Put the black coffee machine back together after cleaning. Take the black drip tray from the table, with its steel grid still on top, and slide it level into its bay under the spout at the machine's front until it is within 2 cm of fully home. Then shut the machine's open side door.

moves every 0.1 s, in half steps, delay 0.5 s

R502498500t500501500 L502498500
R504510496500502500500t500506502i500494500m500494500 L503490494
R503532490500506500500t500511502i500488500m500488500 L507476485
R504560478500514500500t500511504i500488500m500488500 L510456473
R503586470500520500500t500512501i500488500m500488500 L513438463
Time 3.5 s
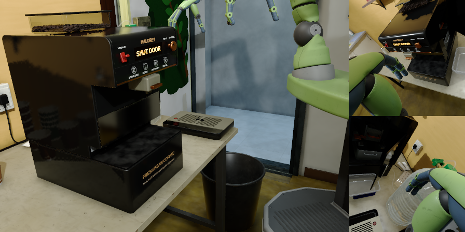C520 R515528594500600500403500477118t515472641i523610644m506610644e628444624 L556511471500600500597500523118t515527641i523390644m506390644e672441447

R503602462500522500500t500510500i500488500m500488500 L514426457
R502610460500524502500t500506498i500490500m500489500 L514424455
R502612460500524502500t500505499i500495500m500495500 L512432459
R504614457500524502500t500503504i500498500 L511444467
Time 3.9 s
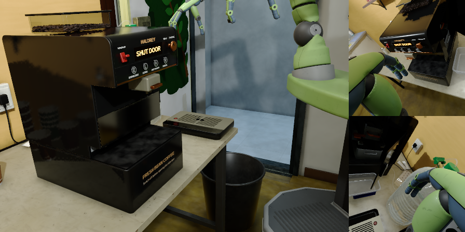C520 R515531593500600500402500479106t515481643i523601644m506602644e627444623 L556509470500600500597500523118t515527641i523390644m506390644e673441447

R504614457500524500500t500496500m500499500 L508460477
R504612457500526502500t500501497
R502612460500526502500 L504490496
R502614460498526502500
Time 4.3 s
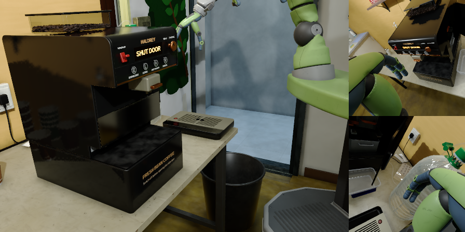C520 R515548588500600500400500492081t515491644i523588644m506588644e620445621 L558498463500600500597500523118t515527641i523390644m506390644e677442446

R502618458498526502500
R502618458498526502500t500503500e405554432
R502620458500528502500t500506502i500495500m500498500
R502618458500528502500t500518505i499487499m500493499
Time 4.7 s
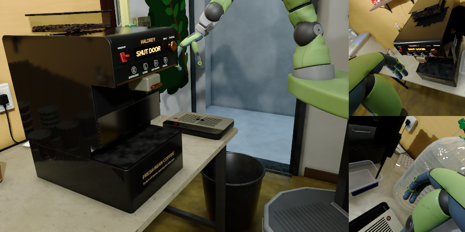C520 R516568581501600500400501506083t515489645i523587644m506587644e607447612 L559492459500600500597500523118t515527641i523390644m506390644e678442445

R502618458500526500500t500501500i500499500m500500499
R502614460500524500500i500505500m500502500
R503604464500522500500t500492497
R503584472500520502500e445568449
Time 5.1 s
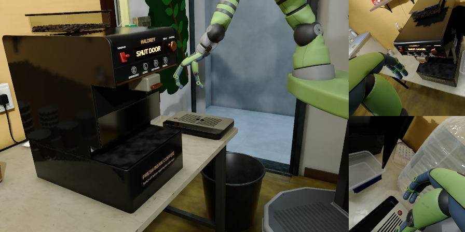C520 R516588574500600500402500521079t515493643i523587644m506586644e592454601 L559491459500600500597500523118t515527641i523390644m506390644e678442445

R502560480500514502500m500501500e464550461
R503532488e480528476
R502514496e491514489
hold
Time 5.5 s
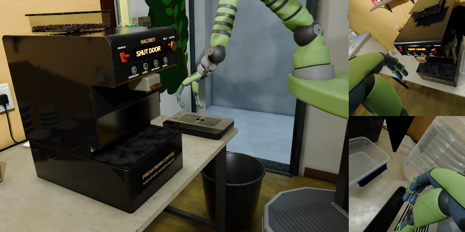C520 R516608566501600500407500536073t515497644i523585644m506585643e576467590 L559491459500600500597500523118t515527641i523390644m506390644e678442445

hold
hold
hold
hold
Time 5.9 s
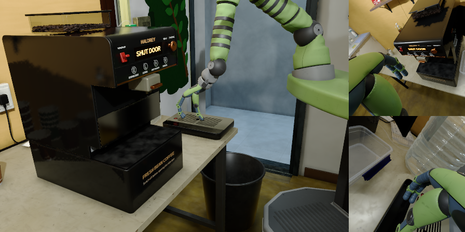C520 R516618563500600500410500543076t515496644i523586644m506587643e569476583 L559491459500600500597500523118t515527641i523390644m506390644e678442445

hold
R502496502 L504498502
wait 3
R502518500
R502538500
R502556502 L502498502
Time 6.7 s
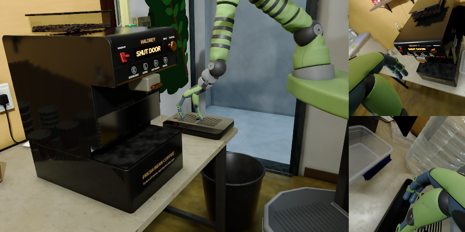C520 R516618563500600500410500543076t515496644i523586644m506587643e569477583 L559491459500600500597500523118t515527641i523390644m506390644e678442445

R502560504
R509552515
R519540528
R528524542498502500500
R533510551
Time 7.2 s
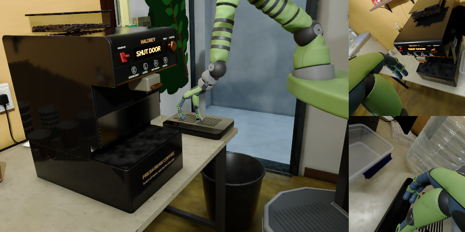C520 R516619563500600500410500543076t515496644i523586644m506587643e567479582 L559491459500600500597500523118t515527641i523390644m506390644e679442445

R533502553
R528498548t499499500e499498554
R516484525e504490542
R505468506
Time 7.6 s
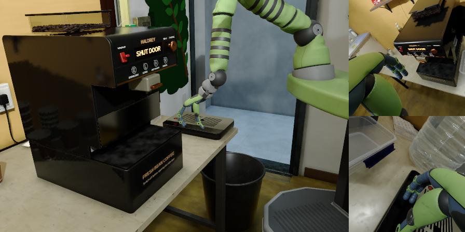C520 R516629564500600501410500543076t515496644i523586644m506587643e563486582 L559491459500600500597500523118t515527641i523390644m506390644e679442445

R500444500498502498500
R503430510494506497500
R509436533485512491500
R515452555477520486500
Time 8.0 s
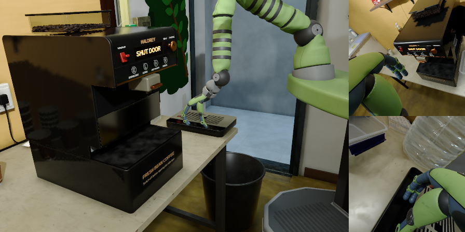C520 R522631573500600500410500544076t516496644i523586644m506587643e562486589 L559491459500600500597500523118t515527641i523390644m506390644e679442445

R520468570470524481500
R521472574468526479500e543464570
R523474576466528479500e542466560
R523476574468528481500e538470545
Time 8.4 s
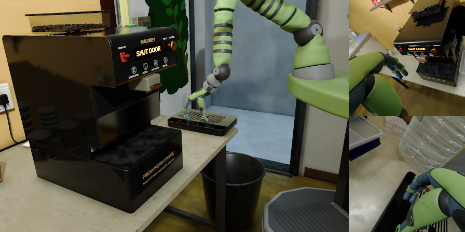C520 R522624574501600499411501545077t515495644i523586644m506587643e566480594 L559491459500600500597500523118t515527641i523390644m506390644e679442445

R520480566470524483500e528476520
R513486559475520486500e520486518
R509490551477518488500e518498547
R507494552479518488500e520512585
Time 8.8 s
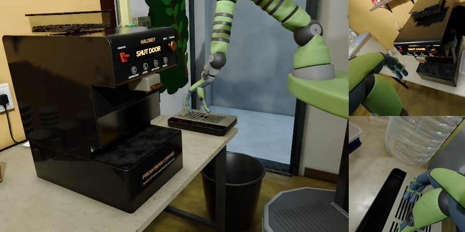C520 R526617584509598483418517554077t515495644i523586644m506587643e573472606 L559491459500600500597500523118t515527641i523390644m506390644e679442445

R507498552479518486500e524522610
R507500554477518486500e527532620
R507502556475520486500e531540626
R505502560474520484500e535546623
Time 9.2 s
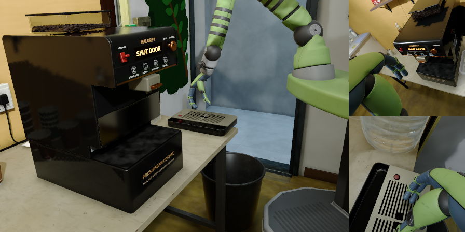C520 R529614593515593466428534561077t515495644i523586644m506587643e579467612 L559491459500600500597500523118t515527641i523390644m506390644e679442445

R504506566472522482500e537552617
R504506570468524481500e540560613
R505508574466526481500e544566608
R505508576466526481500
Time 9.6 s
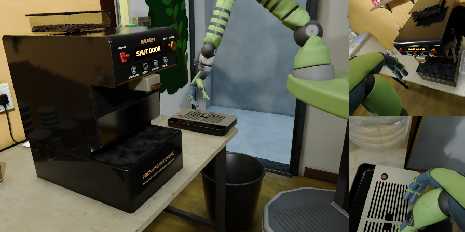C520 R530613602517586451439548563077t515495644i523586644m506587643e583470628 L559491459500600500597500523118t515527641i523390644m506390644e679442445

R505510572466528481500
R504518564466528481500
R504532546466528481500
R504546526466528481500
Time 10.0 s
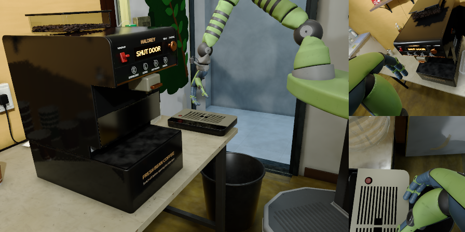C520 R531614612518575437453563561077t515495644i523586644m506587643e588478647 L559491459500600500597500523118t515527641i523390644m506390644e679442445

R505560506466528481500
R505570491466528481500
R507574485468526481500
R507572483470526483500e501608534
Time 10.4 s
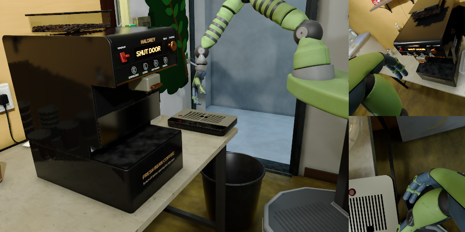C520 R531615624514559421470579554077t515495644i523586644m506587643e595490663 L559491459500600500597500523118t515527641i523390644m506390644e678442445

R505558486477520486500
R503534492485512491500
hold
hold
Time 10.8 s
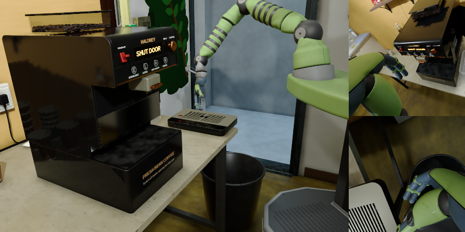C520 R531622626507543410485590542077t515495644i523586644m506587643e596505671 L559491459500600500597500523118t515527641i523390644m506390644e678442445

hold
hold
R502500476t500504500i500495500m500495500
R500500452
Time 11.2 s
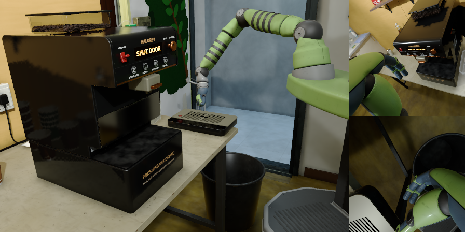C520 R531633623498526404500596526077t515495644i523586644m506587643e596520676 L559491460500600500597500523118t515527641i523390644m506390644e678442445

R500502430t500504501i500495500m500495500
R499500424t500505501i500495500m500495500
R501500428t500505501i500495500m500495500
R500498434i500495500m500495500
R499498450500498500500t500504500i500495500m500495500
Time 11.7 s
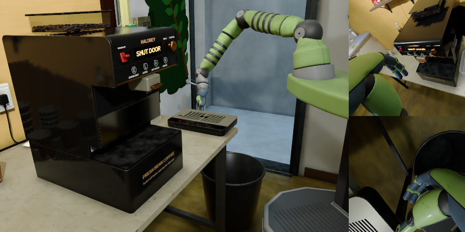C520 R531634623497526403501597526075t515495644i523585644m506586643e596521676 L559491459500600500597500523118t515527641i523390644m506390644e678442445

R501498464t500499500i500495500m500495500
R500498480i500495500m500495500
R501496490i500495500m500495500
Ri500495500m500495500
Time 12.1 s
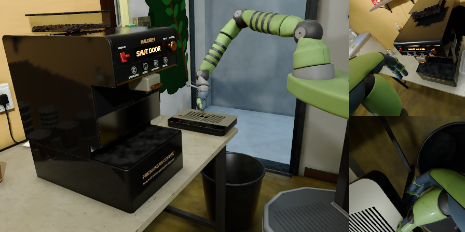C520 R531634611498526403501597526061t515502645i523578644m506579644e592520673 L559491459500600500597500523118t515527641i523390644m506390644e678442445

R502494498i500495500m500495500
Ri500495500m500495500
R502494500i500495500m500495500
Rt500503500i500498499m500499499
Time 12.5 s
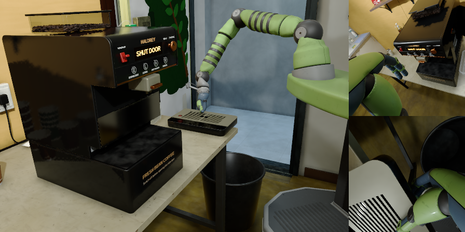C520 R530634604498526403501597526054t515503646i523572644m506573644e589520671 L559491459500600500597500523118t515527641i523390644m506390644e678442445

R502492498t500515502i499491497m500496498
Rt501529502i498483493m500492496
R502492498t501538501i497477491m500488495
R502486500i497476491m500487495
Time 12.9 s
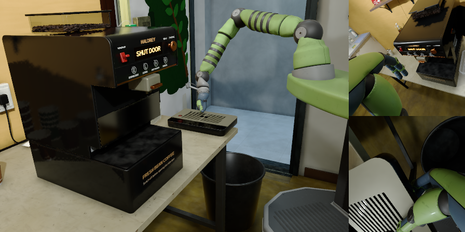C520 R530634603498526403501597526049t515502646i523566644m506566644e589519671 L559491459500600500597500523118t515527641i523390644m506390644e678442445

R502476500t502534499i497471489m499482494
R502466500m499481493e510482503
R502456498i497470488e512476503
R502452500
R502450498
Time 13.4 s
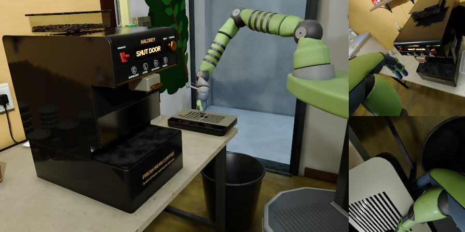C520 R530633603498526403501597526039t515513647i523567644m506567643e589519671 L559491459500600500597500523118t515527641i523390644m506390644e678442445

R502464500t503531498i495471488
hold
hold
Rt504531498
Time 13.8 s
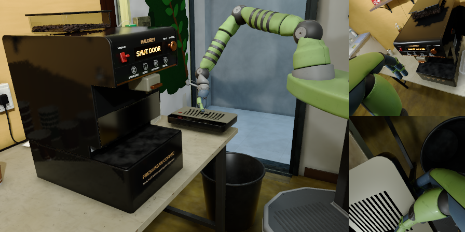C520 R530629604498526404500596526036t514516648i524566644m506567644e590515671 L559491459500600500597500523118t515527641i523390644m506390644e679442445

Rm500481493
hold
Rt503531499
hold
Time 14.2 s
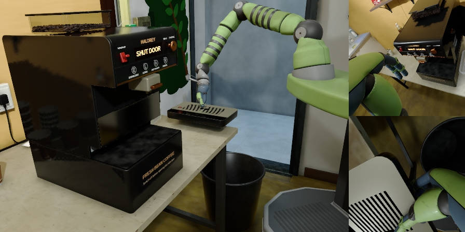C520 R530623603498527404500596527036t514516648i523567644m506567644e592510670 L559491459500600500597500523118t515527641i523390644m506390644e678442445

hold
hold
Rt502530498
hold
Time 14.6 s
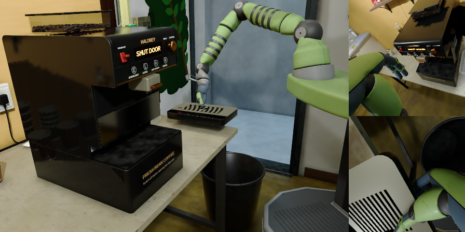C520 R530623603498526404501596526036t515516648i523567644m506567645e592510670 L559491459500600500597500523118t515527641i523390644m506390644e678442445

hold
hold
hold
hold
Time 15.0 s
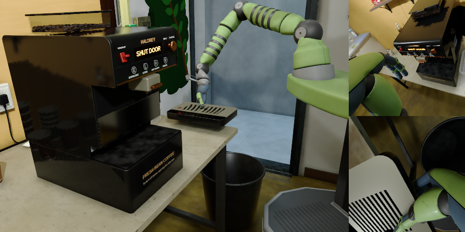C520 R530623603498526404501596526035t515517649i523567644m507567645e592510670 L559491459500600500597500523118t515527641i523390644m506390644e678442445

Rt502530498
Ri497471489
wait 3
Ri496471488
Rt503530498
hold
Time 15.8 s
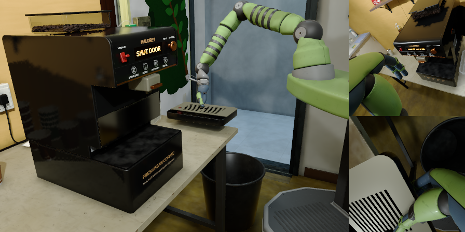C520 R530623603498526404501596526035t515516648i523567644m507567645e592510670 L559491459500600500597500523118t515527641i523390644m506390644e679442445

hold
hold
hold
R509484483498504500500
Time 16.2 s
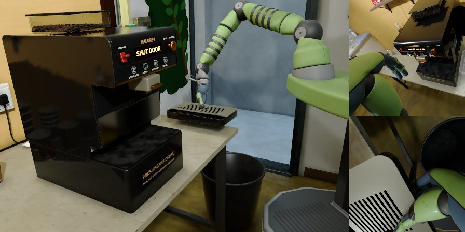C520 R530623603498526404501596526036t515516648i524566645m507567645e592510670 L559491459500600500597500523118t515527641i523390644m506390644e678442445

R517470464498506500500
R526452437498510500500
R531440419498514500500
R533432403498516500500t503530499
R530430393498518500500
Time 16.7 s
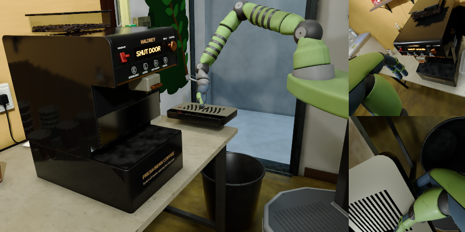C520 R530623603498526404501596526036t515516648i524566645m507567645e592510670 L559491459500600500597500523118t515527641i523390644m506390644e679442445

R528434385498518500500
R523436379498518498500
R519440378498518498500t503530498
R515442376498518498500
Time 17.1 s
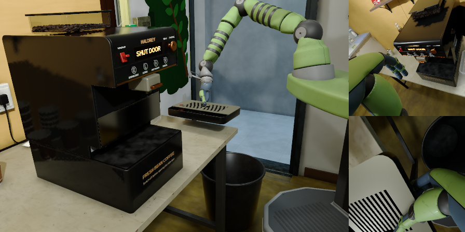C520 R533617595493526404502597526036t515516648i524566645m507567645e593503668 L559491459500600500597500523118t515527641i523390644m506390644e679442445

R513446374498520500500
R511450373498522500500
R510454371498524500500t503530499
R508456369498526500500
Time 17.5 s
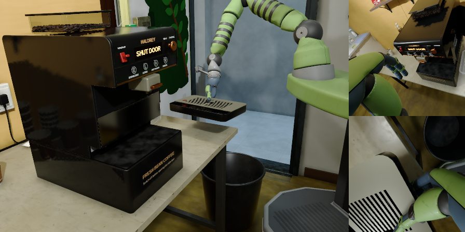C520 R537606576483526405505597526035t516516648i524566645m507567645e591492661 L559491459500600500597500523118t515527641i523390644m506390644e678442445

R506460369498528500500e452466390
R504464367498530500500e453468378
R504466365498532500500e456474367
R502468363500534498500i496471489e461482363
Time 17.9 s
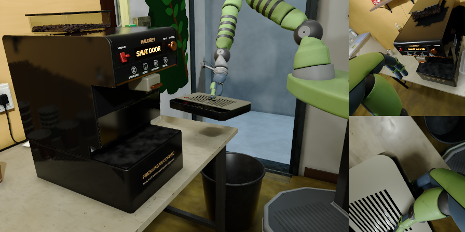C520 R538598555472526408509596525036t516516648i524567645m507567645e585484649 L559491459500600500597500523118t515527641i523390644m506390644e678442445

R500472363500538498500e465488357
R499474361500540500500
R498478362500544500500
R496482364500546500500
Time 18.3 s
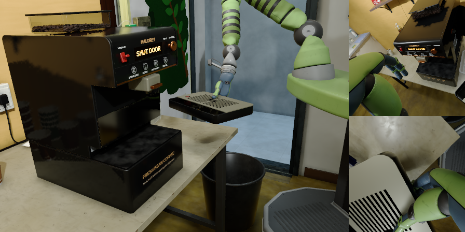C520 R538591533458526413513596523035t516516648i524566645m507567645e577478631 L559491459500600500597500523118t515527641i523390644m506390644e679442445

R490486366500548500500
R486488371498548500500
R481492375498548500500
R477496380500548500500
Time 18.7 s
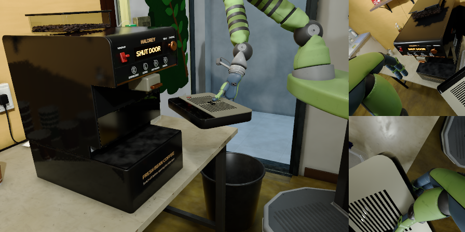C520 R536587511441527424519596520035t516516648i525566645m507567645e571475606 L559491459500600500597500523118t515527641i523390644m506390644e679442445

R469500382500548500500
R459504385500548500500m498482493
R446508390500548500500
R434512396500546502500m499482493
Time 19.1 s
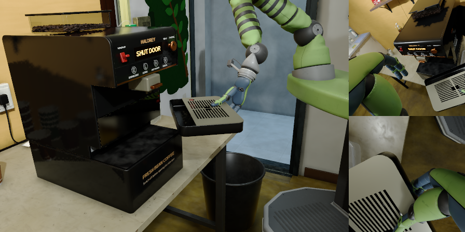C520 R533585491425528441523596516035t516516648i525566645m507567645e569477580 L559491459500600500597500523118t515527641i523390644m506390644e679442445

R425516406500542502500
R423518421500538502500
R432516442498528502500
R446512459498520502500
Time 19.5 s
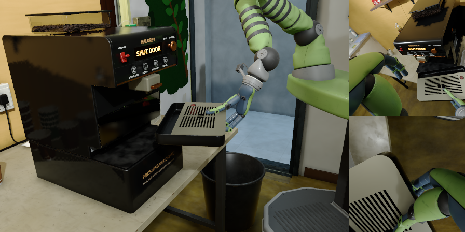C520 R526586470410529468528596508035t516516648i525566645m507567645e570486556 L559491459500600500597500523118t515527641i523390644m506390644e679442445

R466504479t502529498
hold
hold
hold
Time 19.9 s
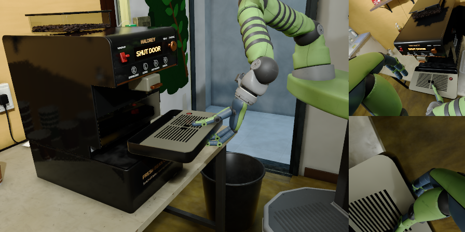C520 R514589454405531492531595502035t516516648i525566645m507567645e572503537 L559491459500600500597500523118t515527641i523390644m506390644e679442445

hold
hold
R492506505500500500500
R483516510500500498500
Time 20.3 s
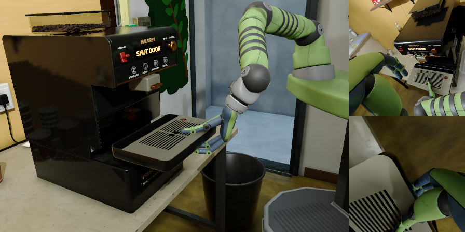C520 R507591449405531501531595498036t516516648i525566645m507567645e574512529 L559491459500600500597500523118t515527641i523390644m506390644e679442445

R471520517
R466514521500498498500
R462506526
R460502528
R458498528500500502500
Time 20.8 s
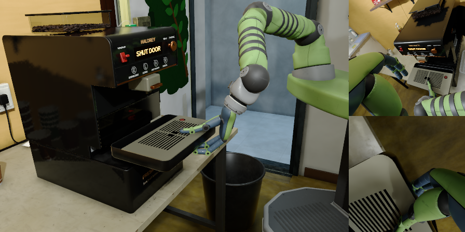C520 R506592449405531501531595498036t516516648i525566645m507567645e574513529 L559491459500600500597500523118t515527641i523390644m506390644e679442445

R459496530
R462496526
R468496521500500504500
R476496518
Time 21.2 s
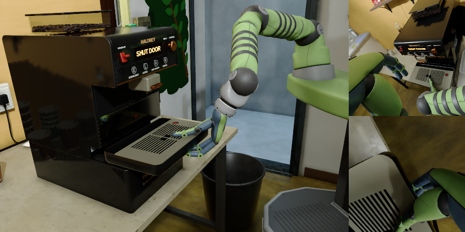C520 R500595452406533500533594499036t516516648i525566645m507567645e572515531 L559491459500600500597500523118t515527641i523390644m506390644e679442445

R479498516
R487496511
hold
hold
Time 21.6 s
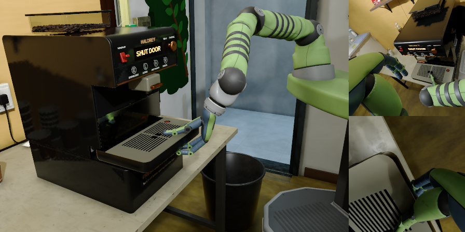C520 R494595456406533500533594499036t516516648i525566645m507567645e569516534 L559491459500600500597500523118t515527641i523390644m506390644e679442445

hold
hold
hold
hold
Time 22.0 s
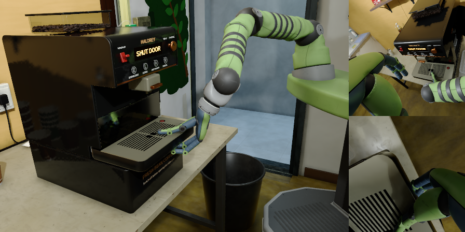C520 R490596459405533500533595499036t516516648i525566645m507567645e568517536 L559491459500600500597500523118t515527641i523390644m506390644e679442445

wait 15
Rt501518500i497482494m499489496
Rt500503500i499497499m500498499
Rt500499500i500501500m500501500
Rt500498500i500501500m500501500
Rt500498500i500500499m500500499
Rt500497500i500500499m500501499
Rt500491499i500507499m500507499
Rt500485497i499514498m499513498
Rt500481496i499520498m499518498
Rt500481498i499517499m499516499
Rt500482498i499514500m500514500
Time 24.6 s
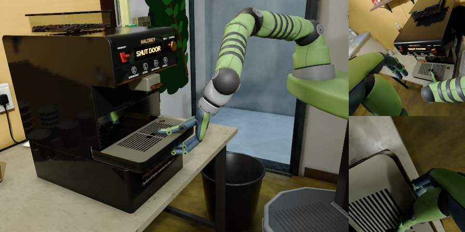C520 R490596459405532500532595499042t516514648i525571646m507571646e568517536 L559491459500600500597500523118t515527641i523390644m506390644e679442445

Rt500483497i499513500m500514500
Rt500483496i500515500m500516500
Rt500489497i500512500m500512500
Rm500507500
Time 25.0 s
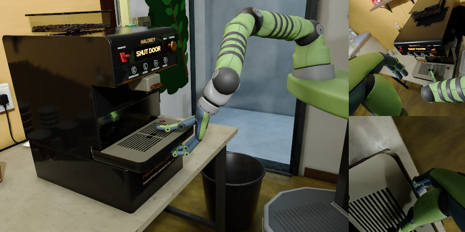C520 R489595459405532500532595499070t516499645i524585644m506584644e568517536 L559491459500600500597500523118t515527641i523390644m506390644e679442445

Ri500502500
hold
hold
R502500502
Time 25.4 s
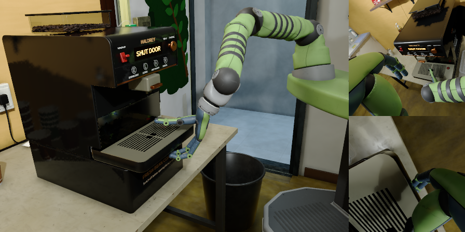C520 R490595459405532500532595499111t515478642i523604644m506603644e568517536 L559491459500600500597500523118t515527641i523390644m506390644e679442445

R502506502
R510510497
R529510487
R550506475
R569502468
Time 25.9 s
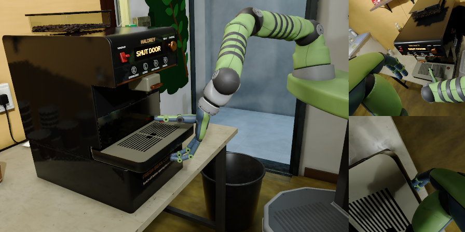C520 R490595459405532500532595499118t515472641i523611644m506610644e568517536 L559491459500600500597500523118t515527641i523390644m506390644e679442445

R580500471
R587500486500498502500
R590500514500494504500
R591498552499490506500
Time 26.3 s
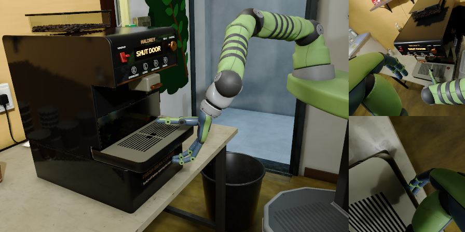C520 R492597457405532500532595499118t515472641i523611644m506610644e569518535 L559491459500600500597500523118t515527641i523390644m506390644e679442445

R588496586497486506500
R582494611497486506500e483410578
R572494626497484506500
R554490634497484508500
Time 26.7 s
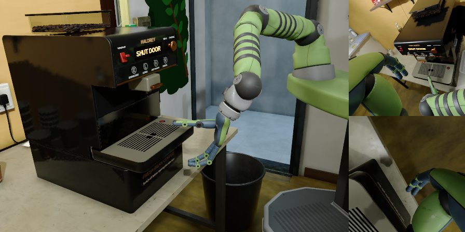C520 R505598453405531500531595499118t515472641i523611644m506610644e572515532 L559491459500600500597500523118t515527641i523390644m506390644e679442445

R535486639497484508500
R517484641499484508500
R499482643499484508500
R485478640499484508500
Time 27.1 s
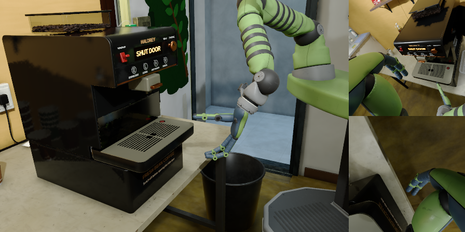C520 R520597466404527491527596500118t515472641i523611644m506610644e571501540 L559491459500600500597500523118t515527641i523390644m506390644e679442445

R472476639497484508500
R462474636497484508500
R456474635497484508500
R452472633499486510500
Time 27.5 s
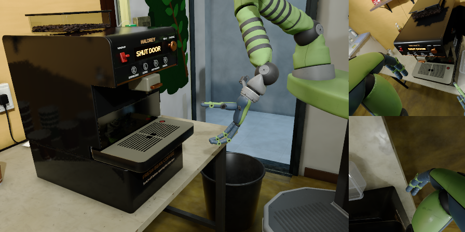C520 R525595486404522483522597501118t515472641i523611644m506610644e569488556 L559491459500600500597500523118t515527641i523390644m506390644e679442445

R448472631499486510500
R445470627499484508500
R441470626499484508500
R439470626499484508500
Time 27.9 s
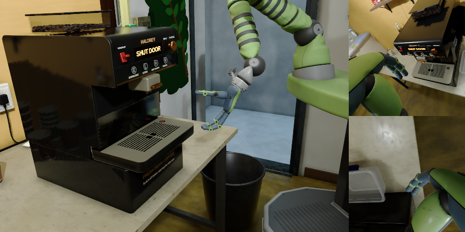C520 R521591508405517473518598501118t515472641i523611644m506610644e567480576 L559491459500600500597500523118t515527641i523390644m506390644e679442445

R437470624499484508500
R435470622497484510500
R428468617497482510500
R420468612497482510500
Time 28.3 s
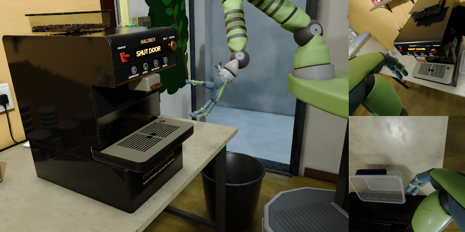C520 R511586532408512463512599501118t515472641i523611644m506610644e569475598 L559491459500600500597500523118t515527641i523390644m506390644e679442445

R411468602499482510500
R403470581499484510500
R400476553499486508500
R403482515
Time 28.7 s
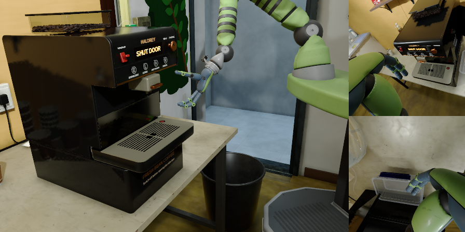C520 R500581552411506455507600501118t515472641i523611644m506610644e576473619 L559491459500600500597500523118t515527641i523390644m506390644e679442445

R412490482
R425494453e453520446
R446496435 L504498498
R473496420500504500500
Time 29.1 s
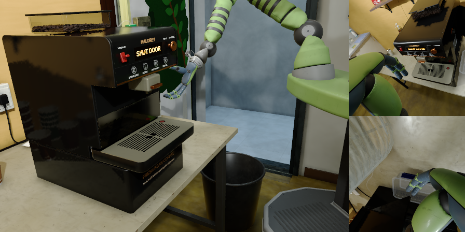C520 R485575568416501446501600500118t515472641i523611644m506610644e581477637 L559491459500600500597500523118t515527641i523390644m506390644e679442445

R496496412500506500500
R512498407500508500500
R516498406500508500500
R514498406500508500500
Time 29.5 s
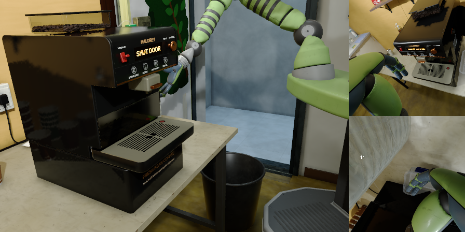C520 R471574565417500444500600500118t515472641i523611644m506610644e576484637 L559491459500600500597500523118t515527641i523390644m506390644e679442445

R508498407500508500500
R499498406500508500500
R494498406500508500500
R488496409500508500500e492498390
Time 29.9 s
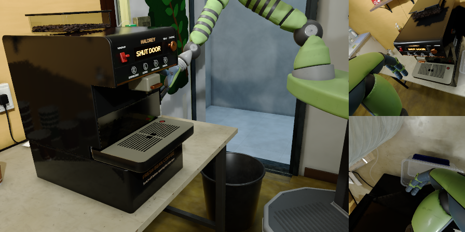C520 R469574553416500446500600500118t515472641i523611644m506610644e570482623 L559491459500600500597500523118t515527641i523390644m506390644e679442445

R484496417500508500500e495500396
R484496431e498502414
R485498447500506500500e498506434
R488498459
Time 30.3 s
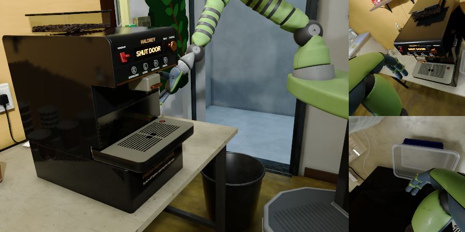C520 R469574535414500450500600500118t515472641i523611644m506610644e567480607 L559491459500600500597500523118t515527641i523390644m506390644e679442445

R489498467500504500500
R494498480
R503496494
R521492510
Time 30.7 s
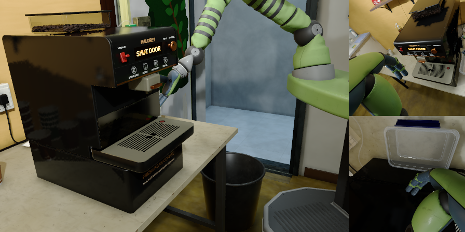C520 R466574522412500453500600500118t515472641i523611644m506610644e566479590 L559491459500600500597500523118t515527641i523390644m506390644e679442445

R540488522
R564484538
R581480547
R587480552
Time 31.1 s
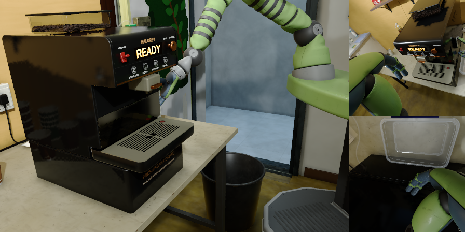C520 R464574517411500455500600500118t515472641i523611644m507610644e566481583 L559491459500600500597500523118t515527641i523390644m506390644e679442445

R583480549
R568484542e531466535
R549488530e524474522
R530492515e513486511
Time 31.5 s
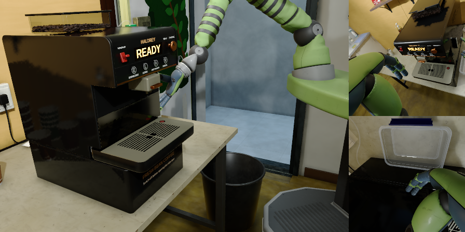C520 R471572520411500455500600500118t515472641i523611644m506610644e568477586 L559491459500600500597500523118t515527641i523390644m506390644e679442445

hold
hold
hold
hold
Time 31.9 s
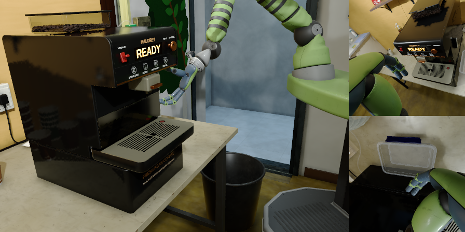C520 R484569528411500455500600500118t515472641i523611644m506611644e574470595 L559491459500600500597500523118t515527641i523390644m506390644e679442445

hold
hold
hold
hold
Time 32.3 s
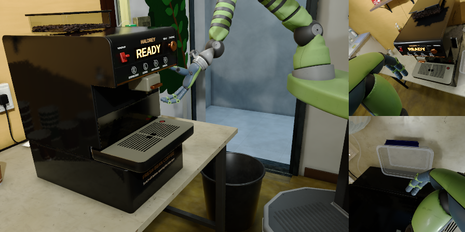C520 R487569529411500455500600500118t515472641i523611644m506611644e575468596 L559491459500600500597500523118t515527641i523390644m506390644e679442445

hold
R502498502
hold
hold
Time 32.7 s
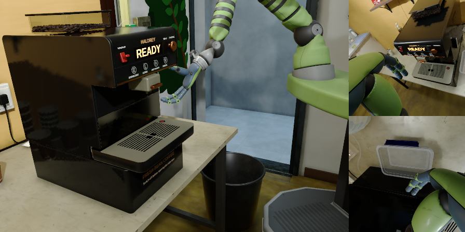C520 R487569529411500455500600500118t515472641i523611644m506611644e575468596 L559491459500600500597500523118t515527641i523390644m506390644e679442445

hold
hold
hold
hold
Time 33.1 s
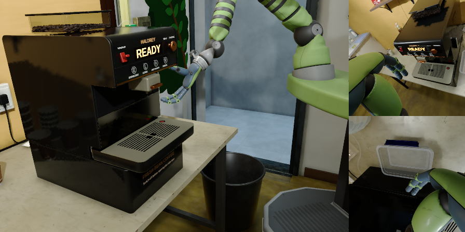C520 R487569529411500455500600500118t515472641i523611644m506611644e575468596 L559491459500600500597500523118t515527641i523390644m506390644e679442445

done
